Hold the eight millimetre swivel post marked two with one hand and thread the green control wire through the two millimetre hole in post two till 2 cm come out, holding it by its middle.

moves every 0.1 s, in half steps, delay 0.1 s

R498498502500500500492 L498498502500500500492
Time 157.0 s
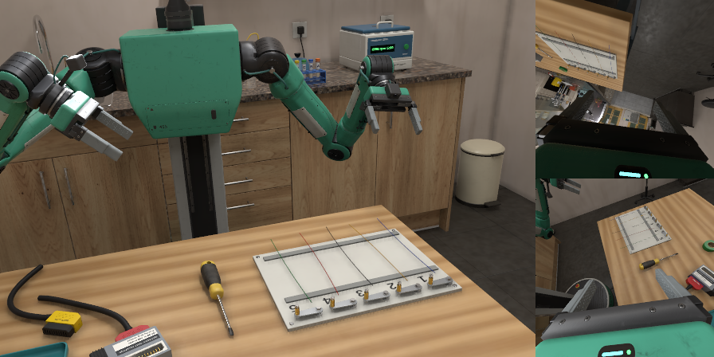C523 R426571475573567509510503401110e326588515 L580591542510559420596514523110e555631641

R504500501500502500500 L497498494501498504500
R514502500500506502491 L495500483500494510486
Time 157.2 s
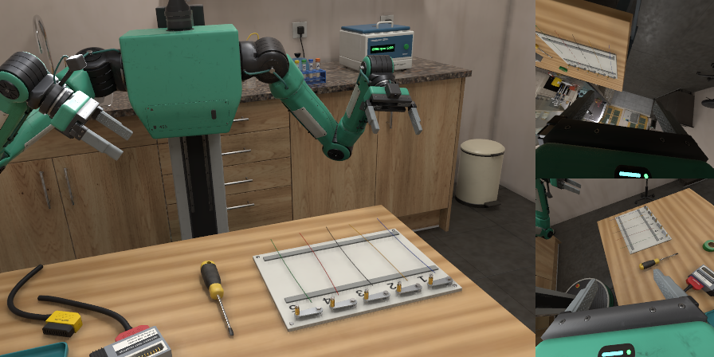C523 R426571475573568509509503400102e326588515 L580591542510560420596514523102e556631641

R528506500501512506500 L493502465499488520500
R544512497501518508492 L488504445501482530492
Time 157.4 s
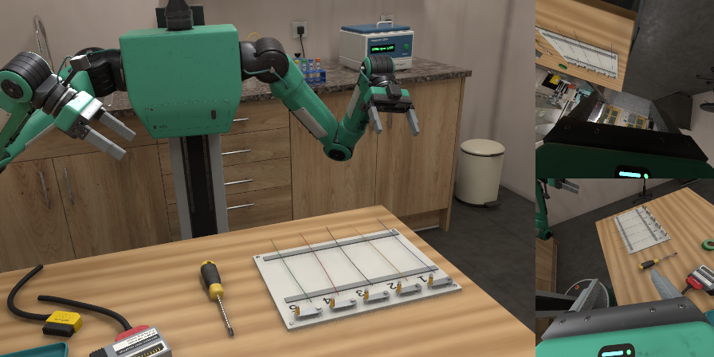C523 R429572475573568507506504400094e327588515 L579592539509560421595519526095e557631639

R558518495501524508500 L483508428502476540500
R568524496503530510492 L479510414501470548492
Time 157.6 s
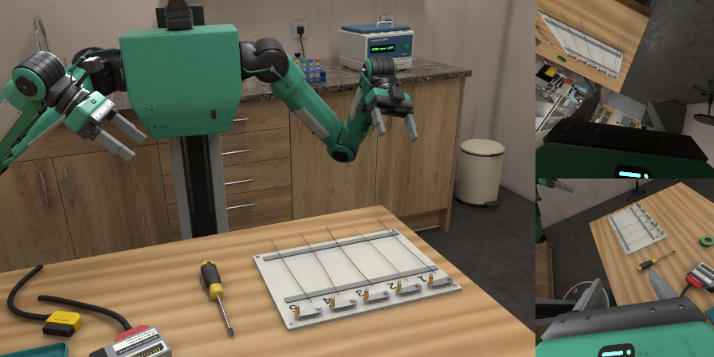C523 R436575474570571500496504400086e331587512 L577593529507562422587535536087e561630631

R570526495502532510500 L480512408502468550500
R570530495502532510492 L480512408504468552493
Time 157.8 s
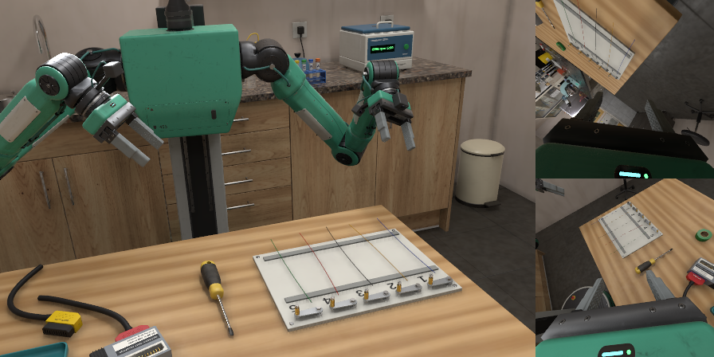C523 R444578473567574493483505402078e336586509 L575595519504564423573550546079e563630621

R570534495501534508500 L478514410504466552500e497506399
R568536496499534506492 L476516411504466550492e484510397
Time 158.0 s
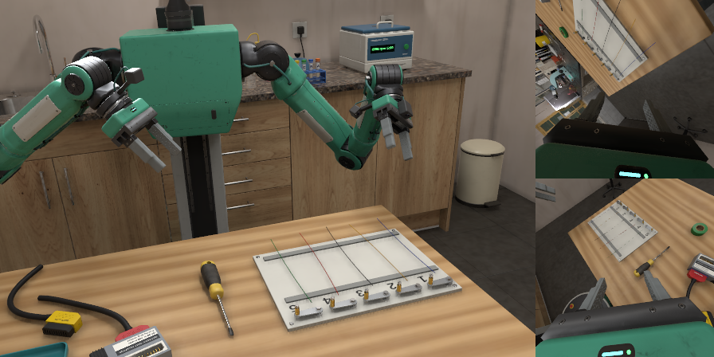C523 R452582472563576485471505405070e342586506 L573596509501566425555562555072e563630611

R564538496499534506500 L476516411506466550500e477510400
R562540495499534506491 L479516414508464549492e469506402
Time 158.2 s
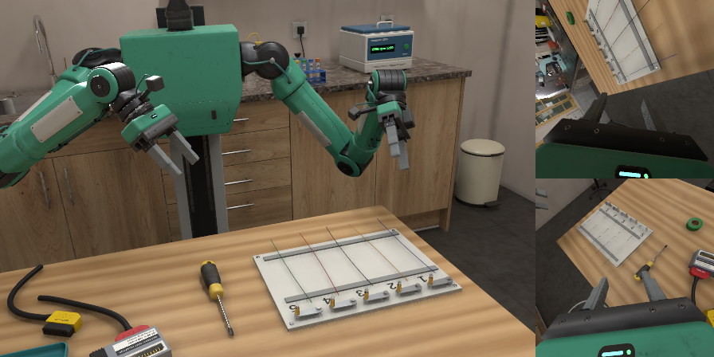C523 R459586471558578477458504409062e349587505 L571599499498568426535570563064e561631600

R562542495499534504500 L479518416508464549500
R562544497498534502492 L479520418508464549493
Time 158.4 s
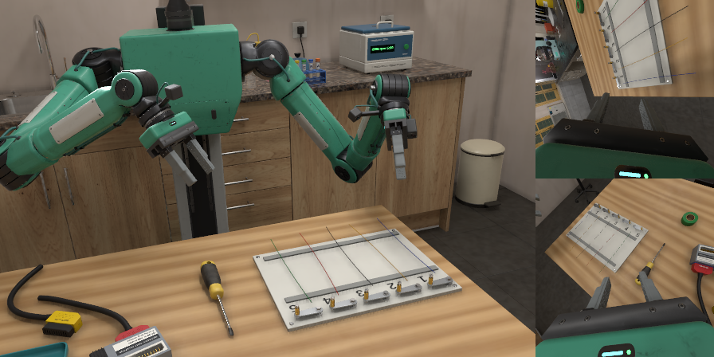C523 R467591470553579469447503415053e356588503 L569601489495569428512572568056e557632590

R560546495498534502500 L477520418509462549500e472496423
R558546495496534501492 L478520420511462547492e480488434
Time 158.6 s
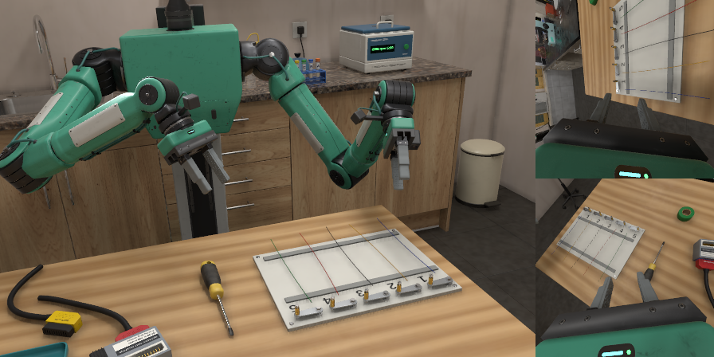C523 R474596470548579462436502423045e364590503 L567604480492571430489569571049e554632581

R556548496494534501500 L482522424511462547500e469490432
R554550498494534501491 L481522426511462547492e472488437
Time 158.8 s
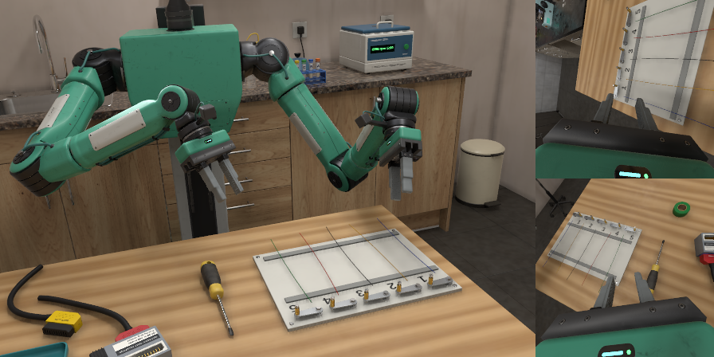C523 R480602469542579455427500432037e372592503 L565606472489572432466562571041e551630574

R552552496494536499500 L481524428513462547500e479484444
R550554496493536497497 L484524432515460544493
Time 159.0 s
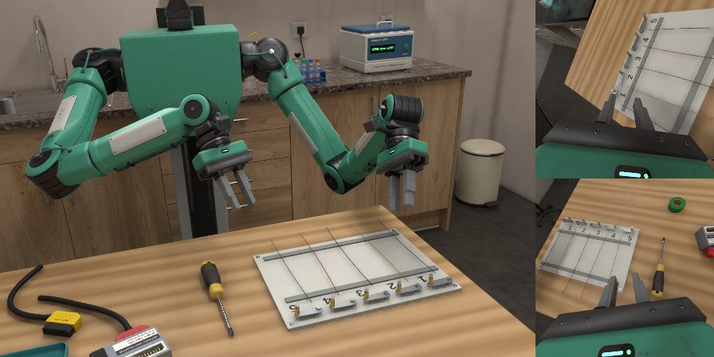C523 R485606468537578450420499440028e376593503 L564609465486573433451554569033e549630570

R548556497493534497500e564500506 L482524434515460544500e473480445
R544556495493532497500e556476498 L482524436515460544500e481478452
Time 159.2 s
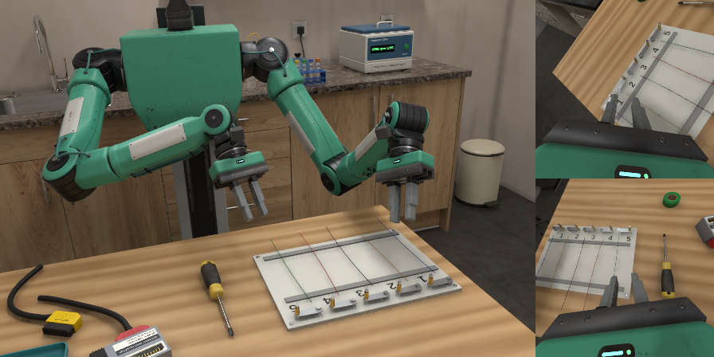C523 R492614468529576442411499454025e387595505 L561612456483575436429536561026e545626561

R540552496493526497500e552468494 L487526439514462540500
R534552499493520497500e546472497 L485528442514466536500
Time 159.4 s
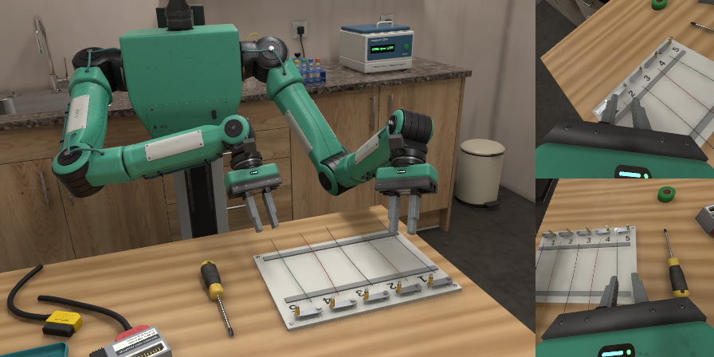C523 R497620467523574437407499464025e392592504 L560616449480576438416520551026e542624556

R524544498496514499500e536472497 L486528448512472528500
R516536500498506498500e526474496 L487526455509480521500
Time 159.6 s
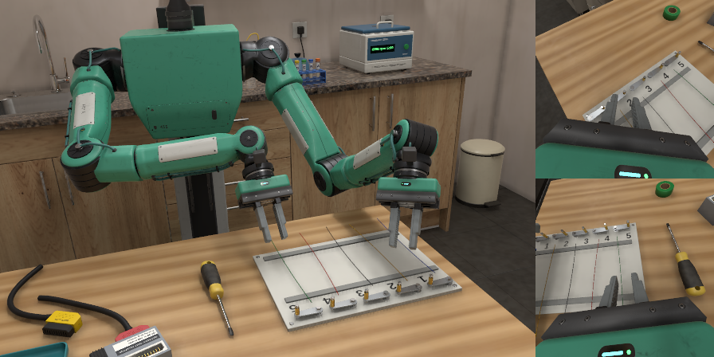C523 R500626466520573435405498469025e396588504 L559619442478576439410507542026e539622551

R510526502500502498500e516482498 L491520469506488511500
R506516501e512486498 L495512483503494504500
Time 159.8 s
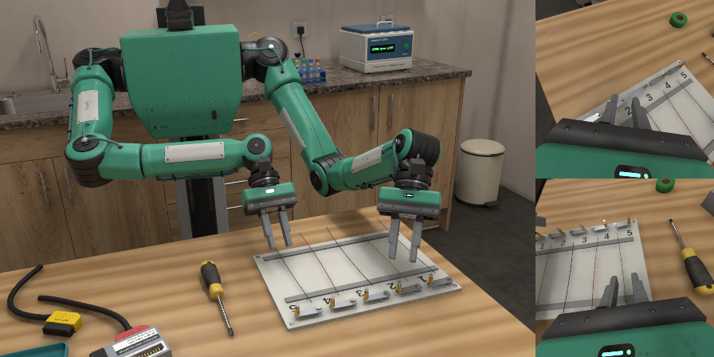C523 R501629466520573434405499470025e398586504 L558622438477577440407501538026e537621548

R502508502e508488497 L495506491
hold
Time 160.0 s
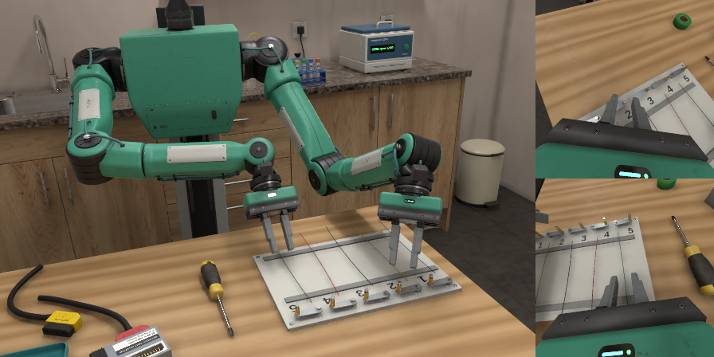C523 R502630466520573434405499470025e399585503 L558623437477577440407501537026e536620547

L498498502
hold
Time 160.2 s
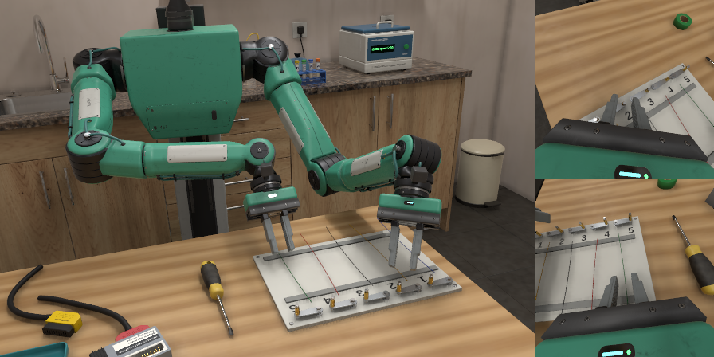C523 R502630466520573434405499470025e399584503 L558623437477577440407501537026e536620547

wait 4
R496496503 L496494503
hold
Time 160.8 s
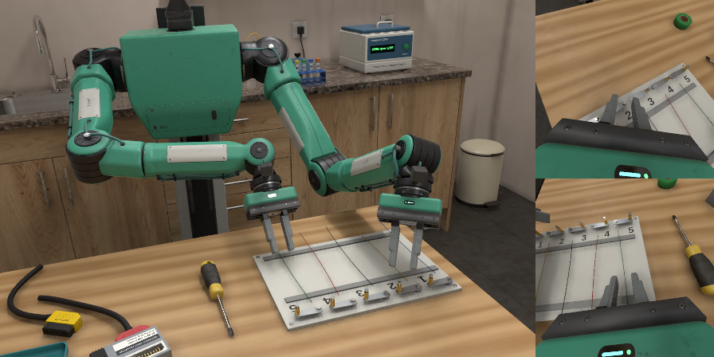C523 R502630466520573435405499470025e398584503 L558623437477577440407501537026e536620548

hold
hold
R501502496500500500494 L494504501500500502497
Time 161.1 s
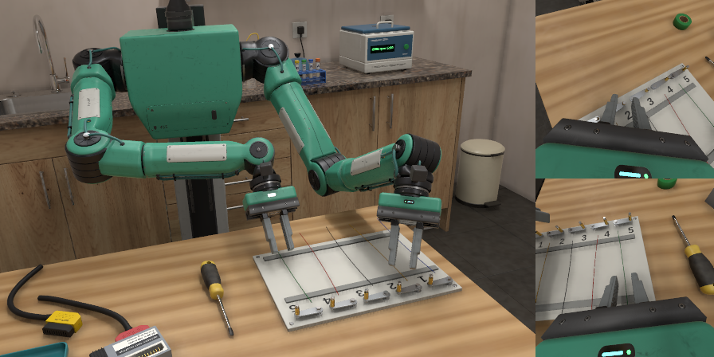C523 R502630466520573435405499470025e398584503 L558623437477577440407501537026e536620548

R504506487500500500491 L491514497500500502495
R507514479502502500500 L491524495
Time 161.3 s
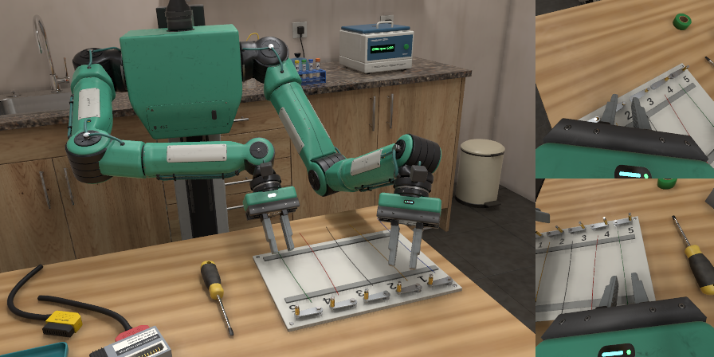C523 R502631465520573435405499470016e399585503 L557624437476577440407500537021e536621548

R506518475 L491528495500502500500
R506516483 L493526497
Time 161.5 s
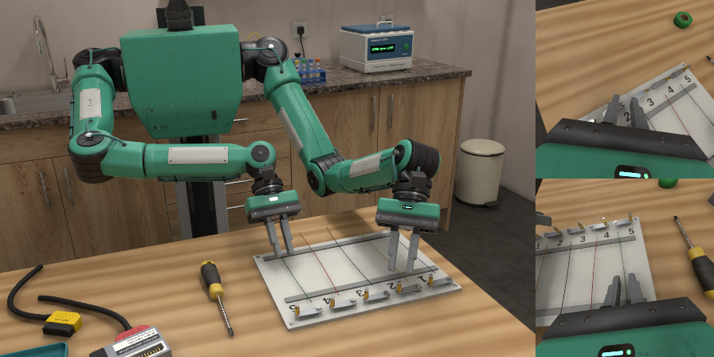C523 R503633463519574435404499471016e401585504 L556627436476577441407500537021e535622548

R502512490500500500500e510492500 L496518499
R499508496e508482497 L496512501
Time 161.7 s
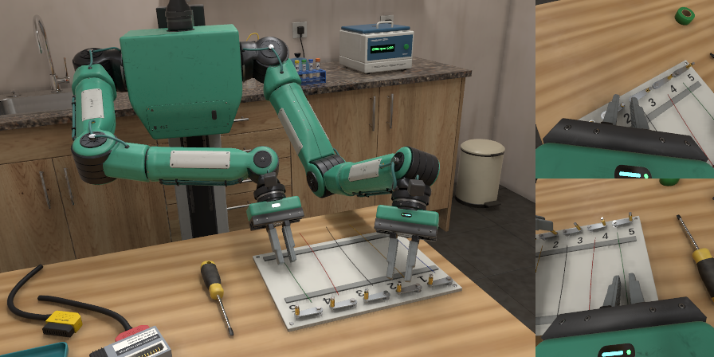C523 R504635461519574435404499471016e402585504 L556630436475577441408500538021e535622548

R498502500e506484497 L498506500
Re506494499 L498502500
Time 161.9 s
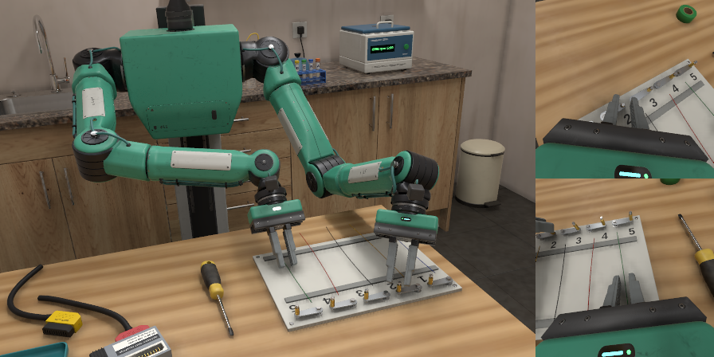C523 R504636460519574435404499471016e402583504 L556631436475577441407500538021e535622549

R498498502
hold
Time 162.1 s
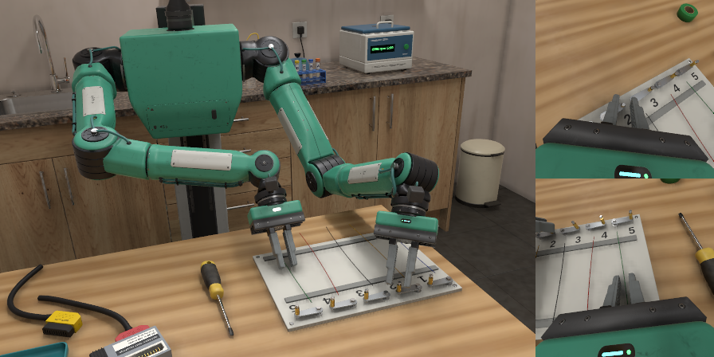C523 R504636461519574435404499471016e402583504 L556632435475577441407500538021e535622549

hold
hold
R498502500 L498498502
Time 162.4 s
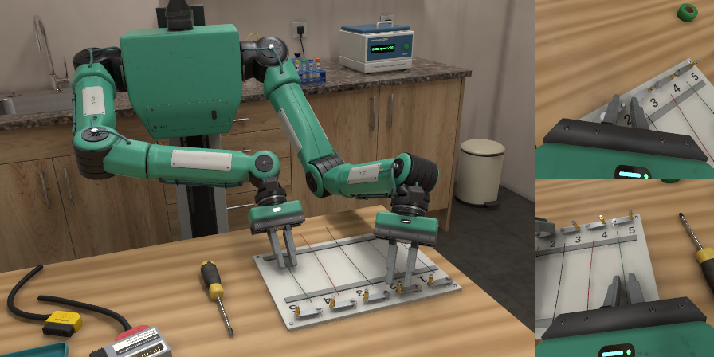C523 R504636461519574435404499471016e402583504 L556632435475577441407500538021e535622549

R500506500502500500494 L500500500500500500493
hold
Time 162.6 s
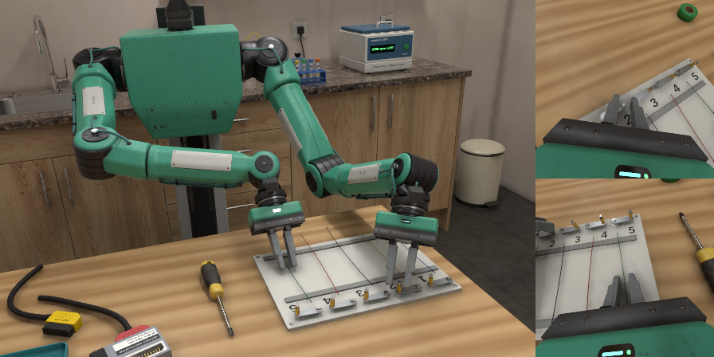C523 R504637460519574435404499471015e402583504 L556632435475577441407500538021e535622549

R498500500
hold
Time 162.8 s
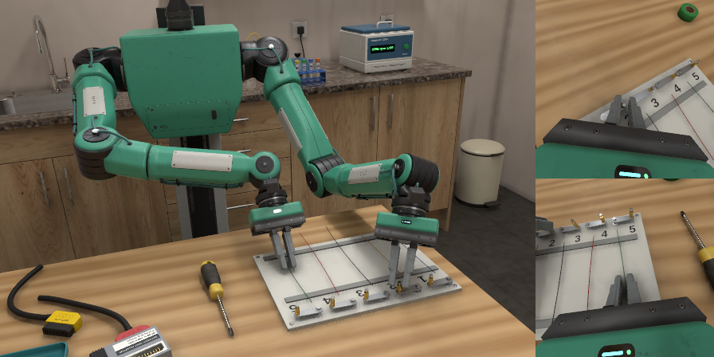C523 R504637461519574436404500471009e402583504 L556632435475577441407500538014e535622548

R498500500500500500491 L498498502500500500486
hold
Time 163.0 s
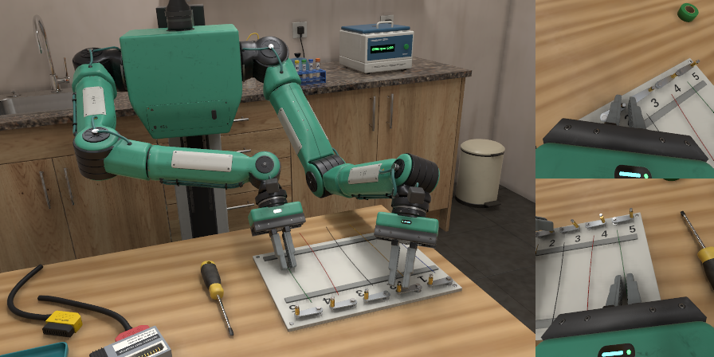C523 R505637461519574436404500471000e402583504 L556632435475577441407500538007e535622548

hold
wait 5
R496496499 L498498502502498500500
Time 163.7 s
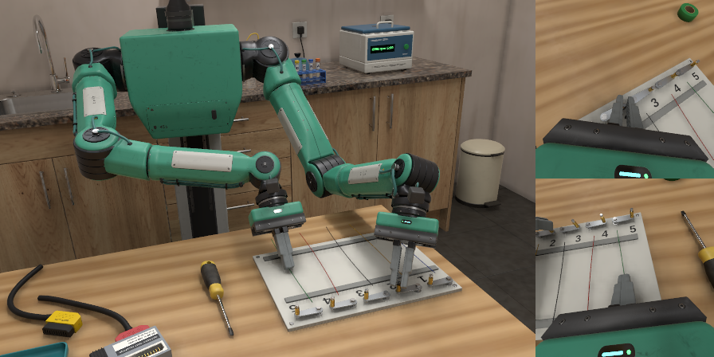C523 R505637461519574436404500471000e402583504 L556632435475577441407500538008e535622548

R498492498 L498498502500496500500
R502480500 L498498500500492500500
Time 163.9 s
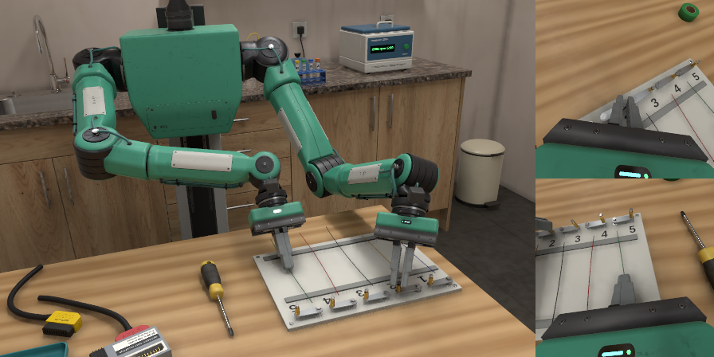C523 R504637460519574436404500471000e402583504 L556632435476577441407499537008e535622548

R507472503500496498500 L498498500500488500500
R512472502498488498500 L498498502500486500500
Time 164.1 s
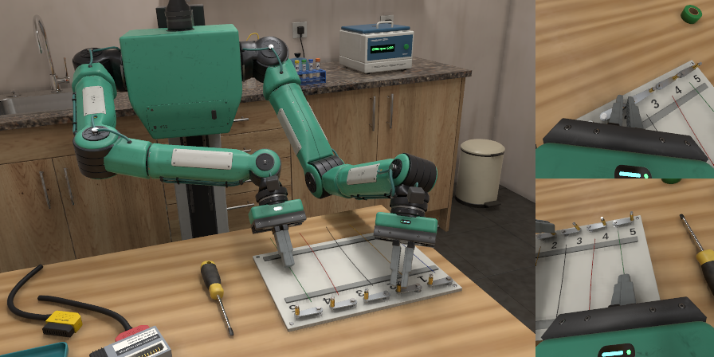C523 R505634460520574436405500470000e402581503 L556632435479577440405499532008e534623549

R518478499498482500500 L498498502500484500500
R524486498500476500500 L498498500500484500500
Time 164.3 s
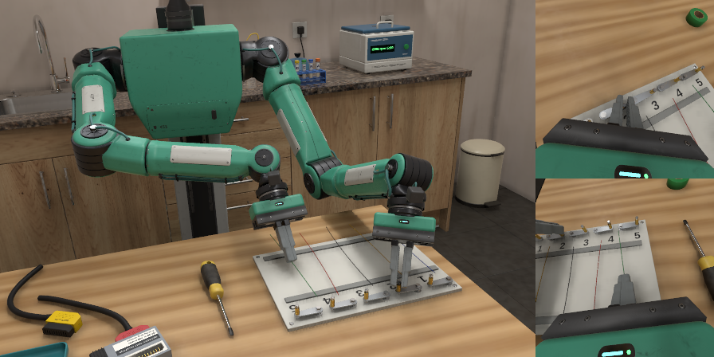C523 R507632460524574437407500464000e402580503 L556632435483577438404499526008e533624550

R528492498500470498500 L498496500500486500500
R528494498498466498500 L498496500500486500500
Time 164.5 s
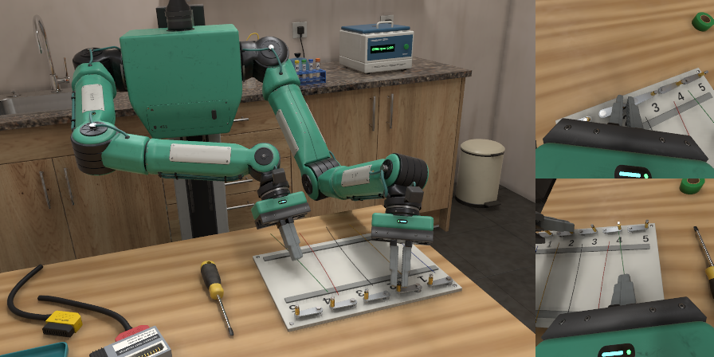C523 R511631460531574440412500453000e402579503 L556632435486577438402499521008e532625550

R528494500498466498500 L498496500500486500500
R526494500500466498500 L498496502500486500500
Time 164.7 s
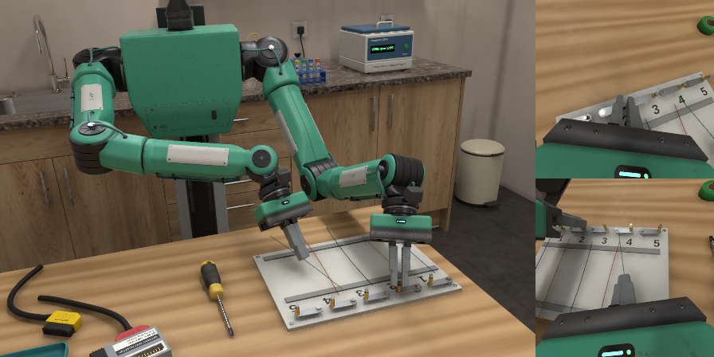C523 R514631459539573444418500442000e401579502 L556632435490577437401499515008e531626550

R526496500500466498500 L498496502498484500500
R526496500500466498500 L498496502498484500500
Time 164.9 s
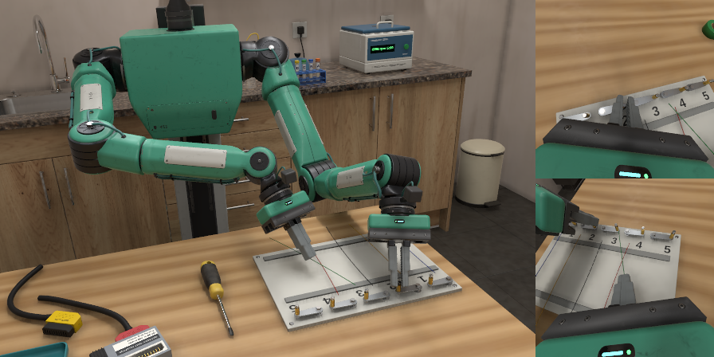C523 R517630459546573450426500432000e401578502 L557632435494577436400499509008e529626550

R527498502500468498500 L498496500500486500500
R526502500500476498500 L498496500500486500500
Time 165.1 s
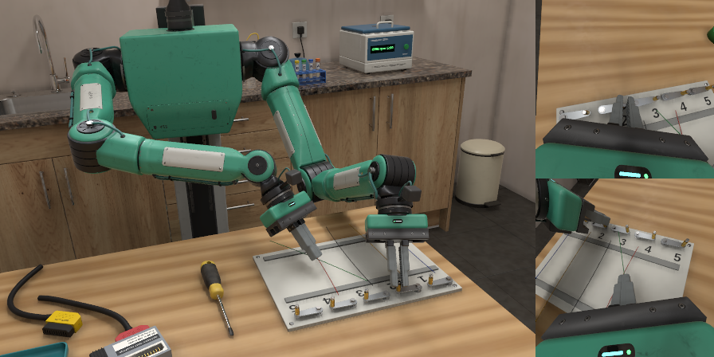C523 R521631459553573456435501424000e402578502 L557632435497577436400499504008e528627550

R524506498498484498500 L498496500500488500500e498502500
R518506499498490498500 L496496503500490500500
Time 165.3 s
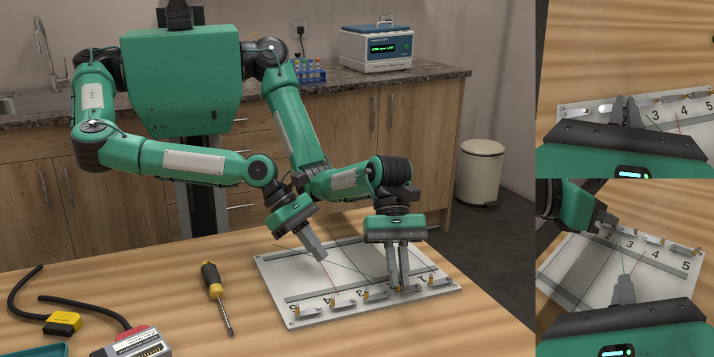C523 R524631458556572459441501420000e404578503 L557632435501577436400500499008e528627551

R510504500e515498506 L496498503500494500500e507498503
R502502502 Le509496503
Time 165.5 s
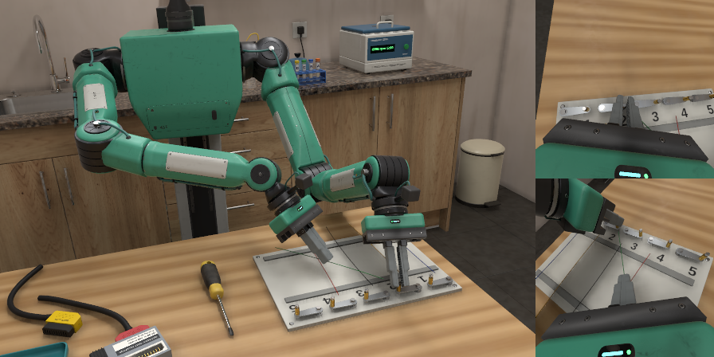C523 R525632458557572460442500418000e405578503 L557632435502577436400500496008e528628551

hold
hold
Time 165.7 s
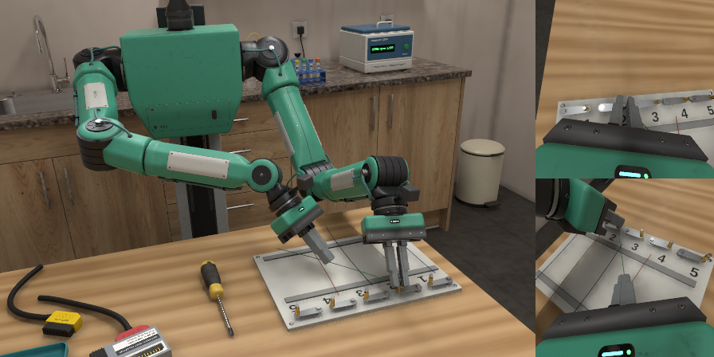C523 R525633458557572460442500418000e405578503 L557632435502577436400500496008e529627551

hold
hold
R500498500
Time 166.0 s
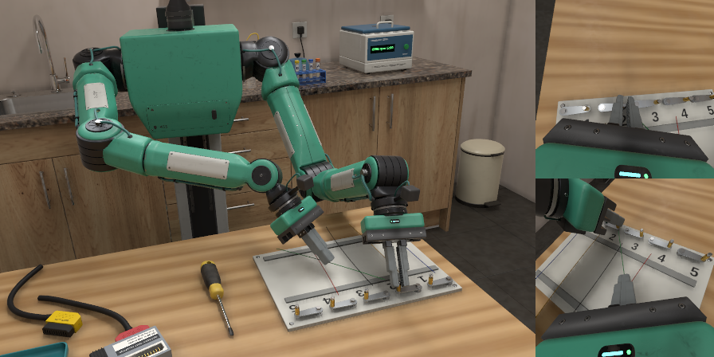C523 R525633458557572460442500418000e405578503 L557632435502577436400500496008e529627551

R502500500502502502500
R508502501
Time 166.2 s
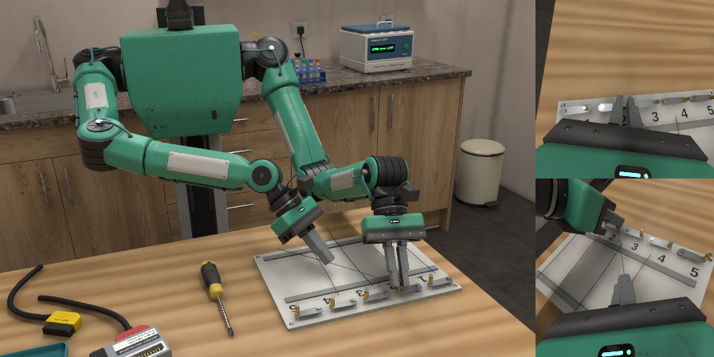C523 R526633458556573460442501419000e406578503 L557632435502577436400500496008e529627551

R512502498500502502500
R510502498500504502500
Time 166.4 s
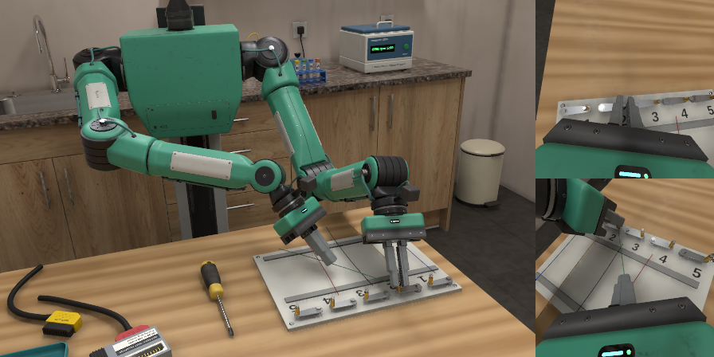C523 R527634458555573460441501419000e408578504 L557632435502577436400500496008e529627551

R508500499
R506500497
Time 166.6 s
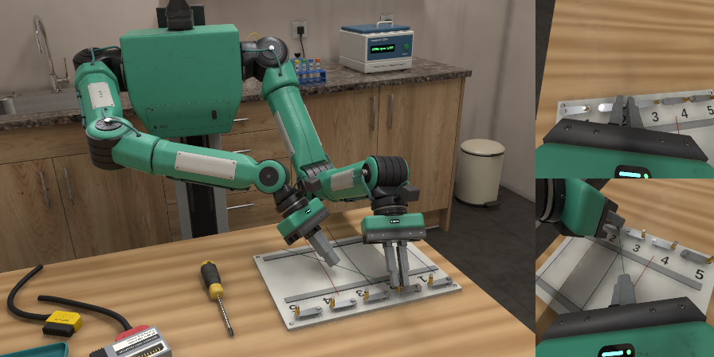C523 R528634458554574460440500420000e410578505 L557632435502577436400500496008e529627551

R503498495500500500500
R502496498
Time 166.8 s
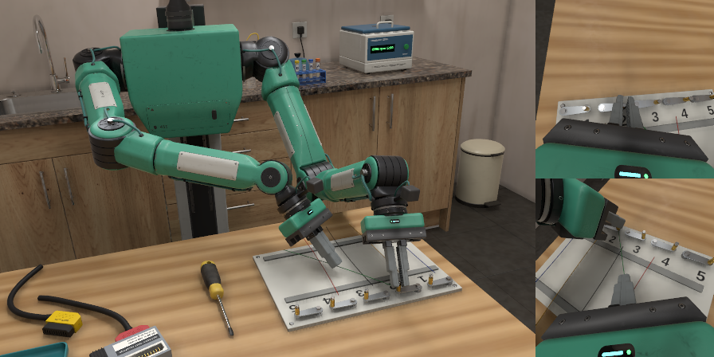C523 R529634457554574460440501420000e411578505 L557632435502577436400500496008e529627551

R502496500
hold
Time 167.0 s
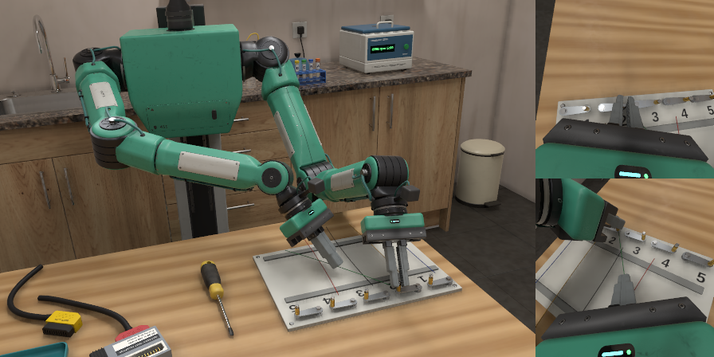C523 R530634456554574460440500420000e412578506 L557632435502577436400500496008e529627551

hold
hold
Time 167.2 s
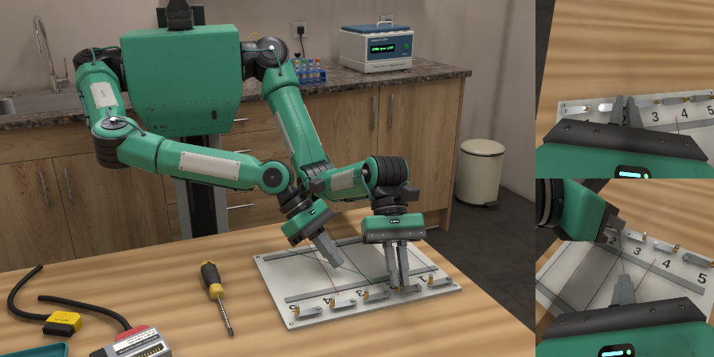C523 R530634456554574460440500420000e412578506 L557632435502577436400500496008e529627551

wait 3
R500498500
hold
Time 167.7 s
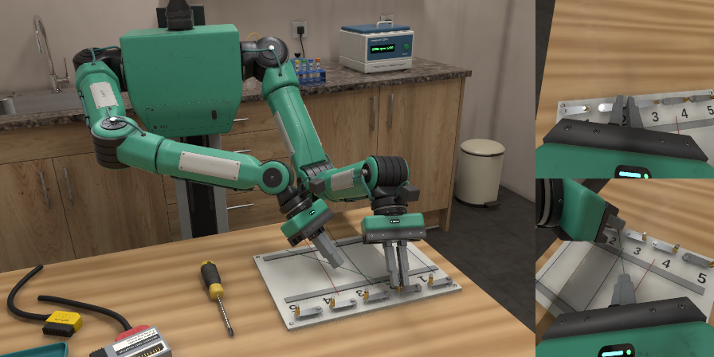C523 R530634456554574460440500420000e412578506 L557632435502577436400500496008e529627551

R502498500
R502498498
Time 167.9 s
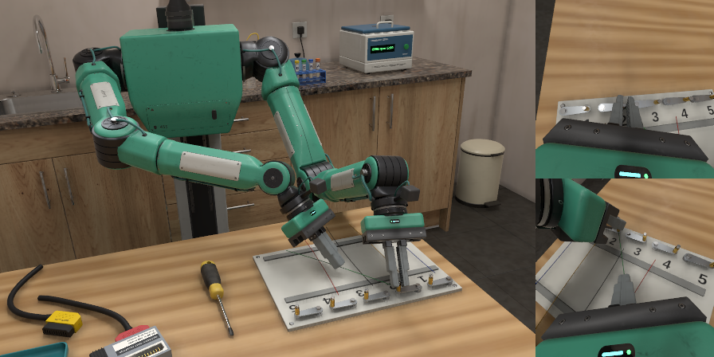C523 R531634456554574460440500420000e413578506 L557632435502577436400500496008e529627551

hold
R500496502
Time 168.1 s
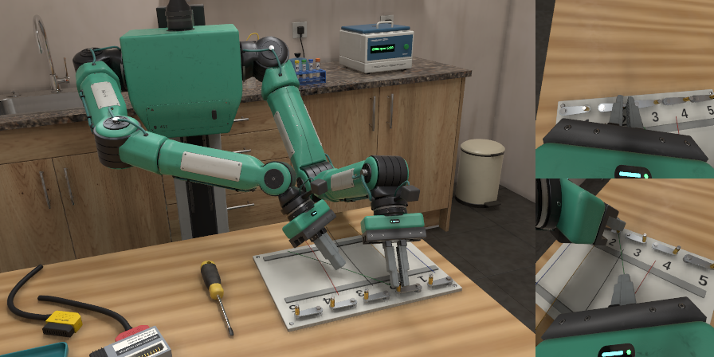C523 R531634456554574460440501420000e414578506 L557632435502577436400500496008e529627551

hold
hold
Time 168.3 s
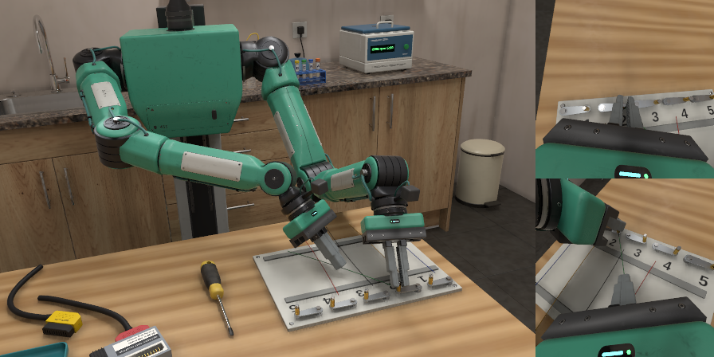C523 R531634456554574460440501420000e414578506 L557632435502577436400500496008e529627551

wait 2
R500498500
R504498497
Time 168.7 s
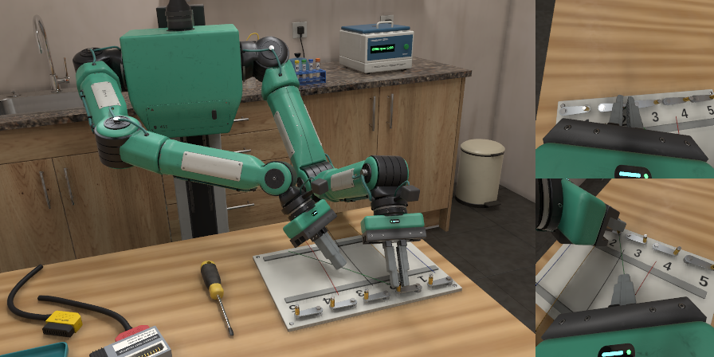C523 R531634455554574460440500420000e414578507 L557632435502577436400500496008e529627551

R507498495
R509496493
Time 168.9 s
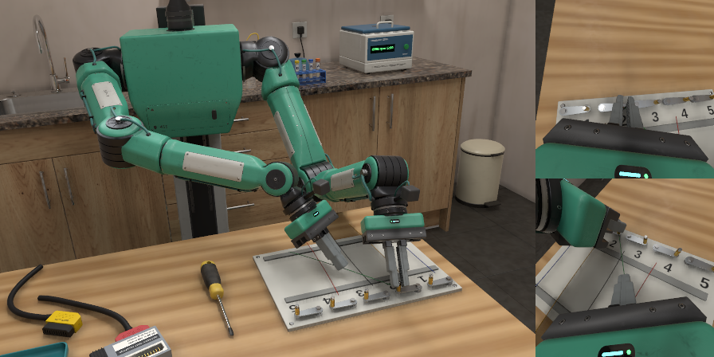C523 R532634455554574460440500420000e416578507 L557632435502577436400500496008e529627551

R509496493
R511496494
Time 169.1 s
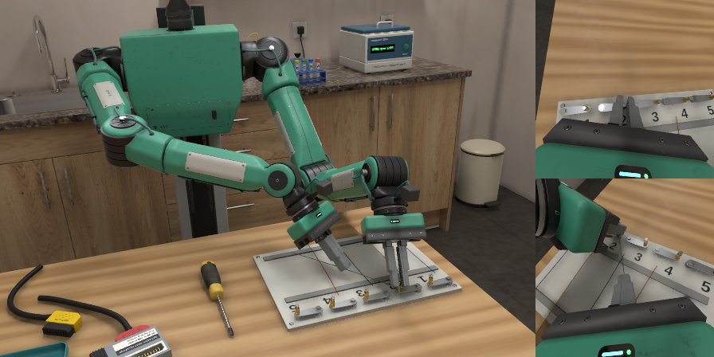C523 R534634454554574460440501420000e418578508 L557632435502577436400500496008e529627551

R511498492
R509498493
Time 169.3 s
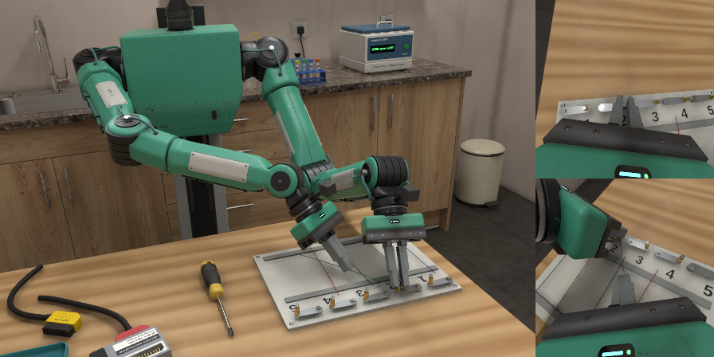C523 R535634452554574460440501420000e420578510 L557632435502577436400500496008e529627551

R507496495
R503496495
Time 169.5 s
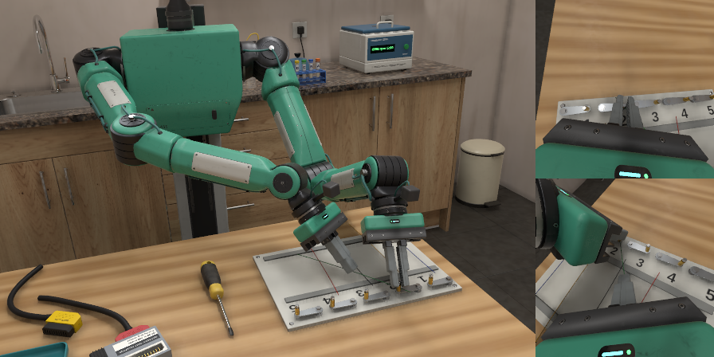C523 R536634452554574460440501420000e422578510 L557632435502577436400500496008e529627551

hold
hold
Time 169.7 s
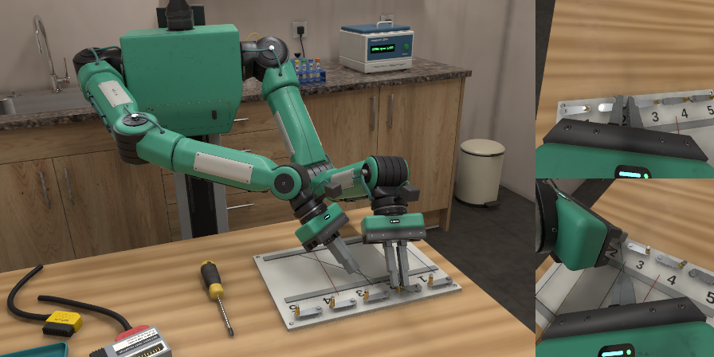C523 R537634451554574460440501420000e423578511 L557632435502577436400500496008e529627551

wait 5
R496496503
hold
hold
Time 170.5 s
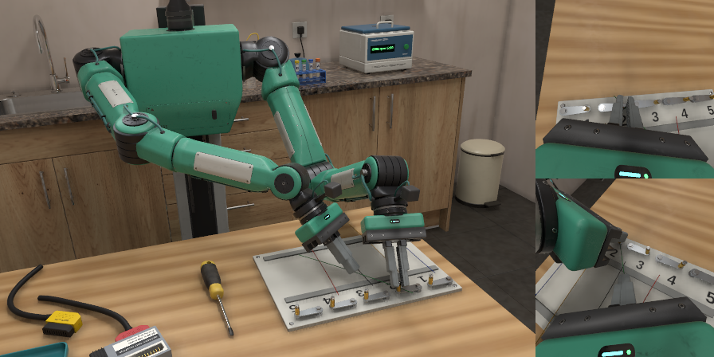C523 R537634451554574460440501420000e423578511 L557632435502577436400500496008e529627551

R496496503500500500512
hold
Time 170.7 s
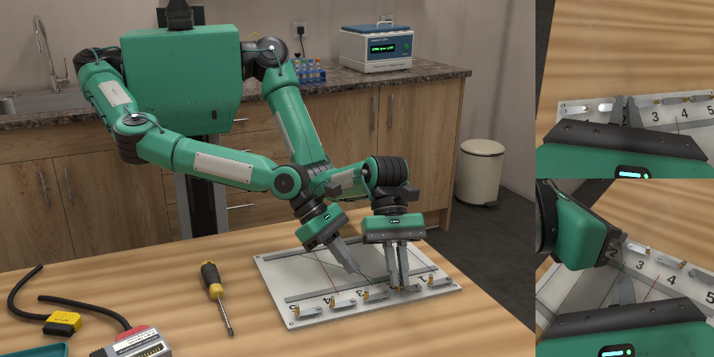C523 R537634451554574460440501420000e423578511 L557632435502577436400500496008e529627551

hold
hold
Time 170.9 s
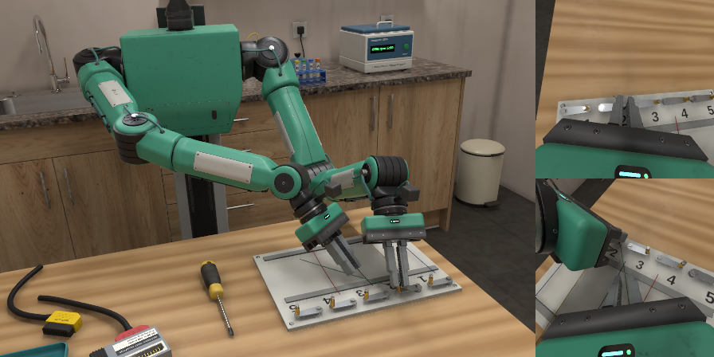C523 R537634451554574460440501420012e423578511 L557632435502577436400500496008e529627551

R498498502500500500514 L496498501500500500518
hold
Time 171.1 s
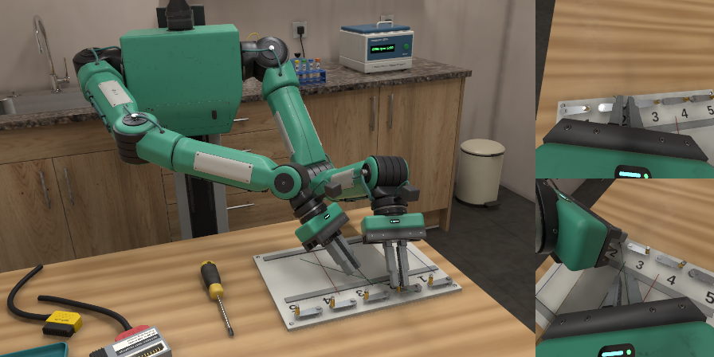C523 R537634451554574460440501420026e423578511 L557632435503577436400500496008e529627551

hold
R496496503
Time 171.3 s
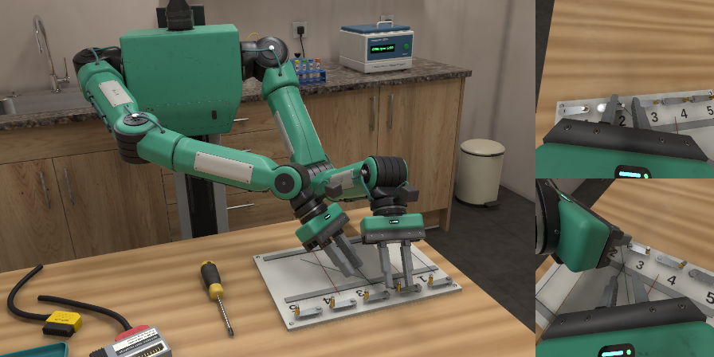C523 R537634451554574460440501420026e423578511 L556632435502577436400500496026e528627551

hold
R496490503 L498490502
R496482503500500500509 L499482504500500500510
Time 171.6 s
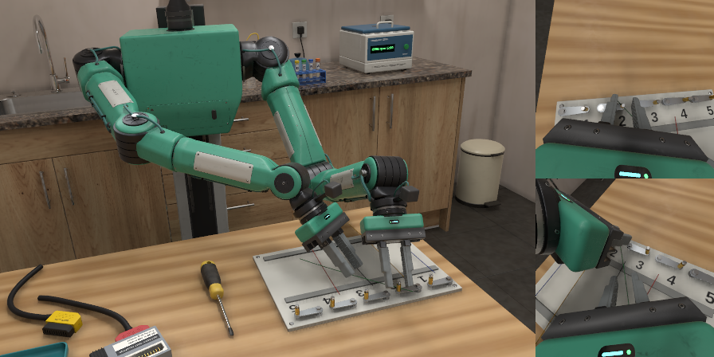C523 R537634451554574460440501420026e423577511 L557632435502577436400500496026e528627551

R491468507 L499466508
R486456512500500500513 L498452514498500500509
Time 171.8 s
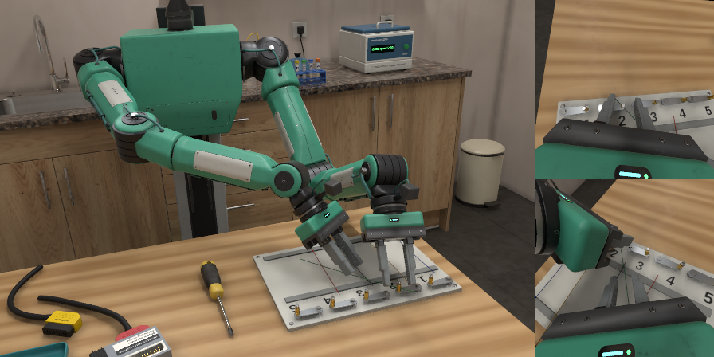C523 R537632451554574460440501420035e422576510 L557630436502577437400499496036e529627551

R476440518 L496438527
R467430525500500500505 L496428537500500500505
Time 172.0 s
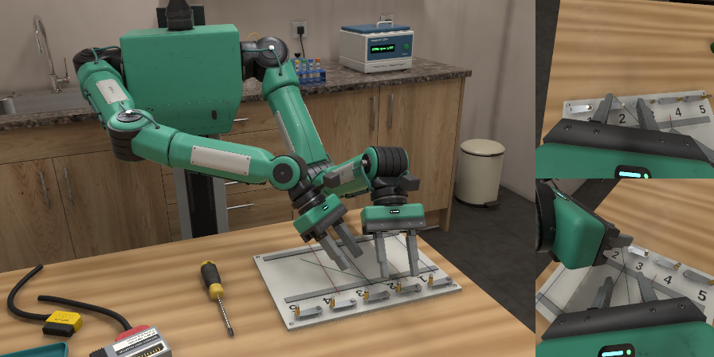C523 R535627453554574460440500420045e417573507 L557624437502577436400499496045e530626551

R464428528 L496426539
R465434525 L496430539
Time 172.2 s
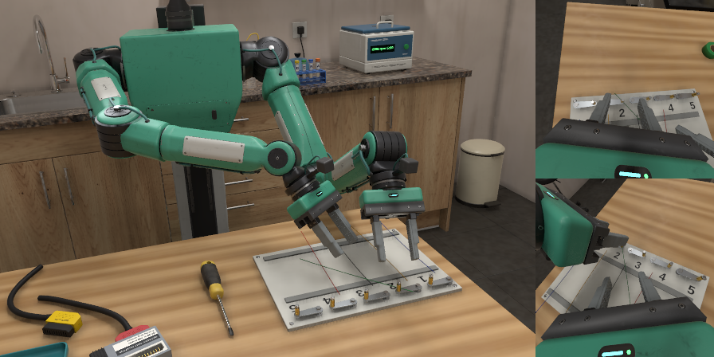C523 R532621455554574460440500420050e414571505 L556619441502577436400499496050e530626551

R473450520 L499446531
R482466515 L499464520
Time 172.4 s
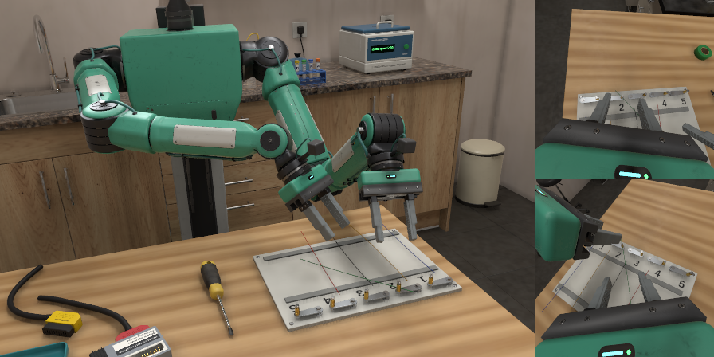C523 R528612458554574460440500420050e407566502 L556609446502577436400499496050e532625550

R491482507 L498482510
hold
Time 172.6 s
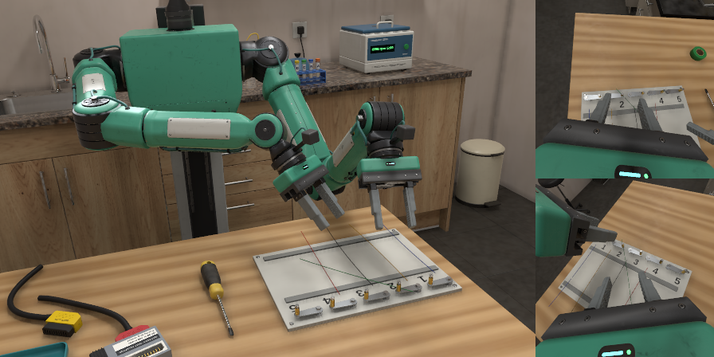C523 R527610459554574460440500420050e407565501 L556607447502577436400499496050e533624550

hold
hold
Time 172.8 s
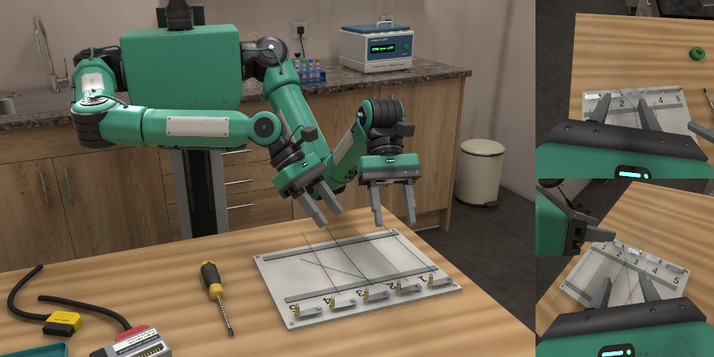C523 R527609459554574460440500420050e406565501 L556606447502577436400499496050e533624550

hold
hold
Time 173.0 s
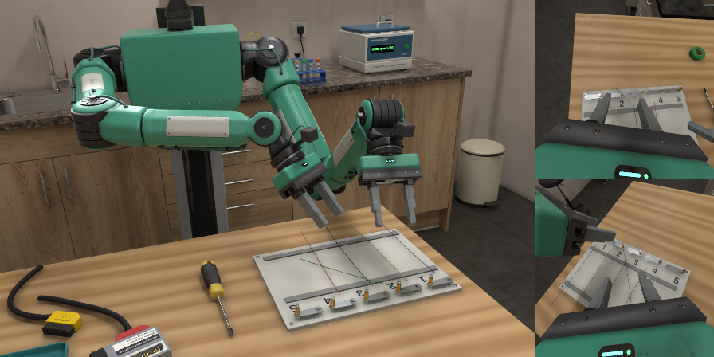C523 R527609459554574460440500420050e406565501 L556606447502577436400499496050e533624550

hold
hold
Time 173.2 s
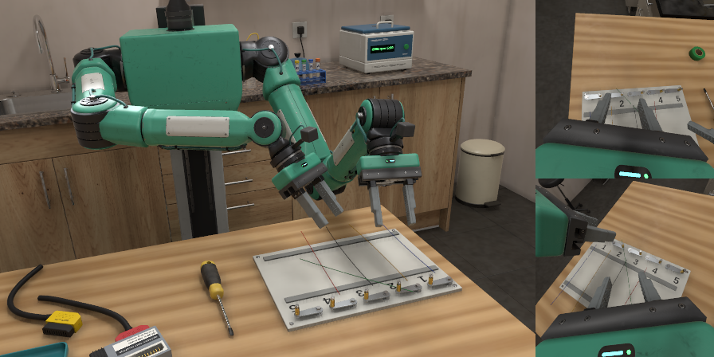C523 R527609459554574460440500420050e406565501 L556606447502577436400499496050e533624550

hold
hold
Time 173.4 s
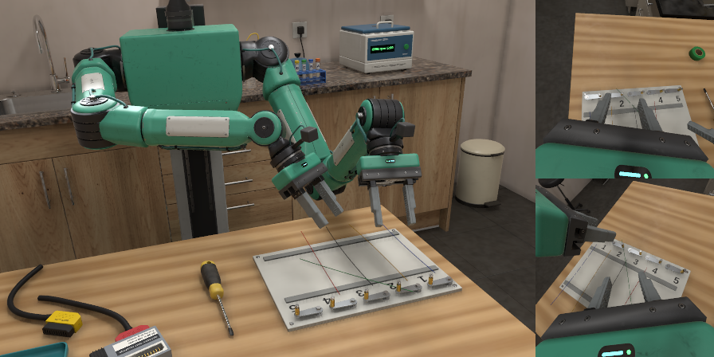C523 R527609459554574460440500420050e406565501 L556606447502577436400499496050e533624550

hold
hold
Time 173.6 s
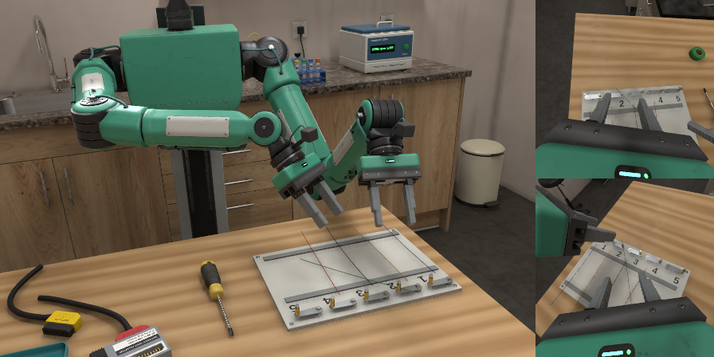C523 R527609459554574460440500420050e406565501 L556606447502577436400499496050e533624550

done
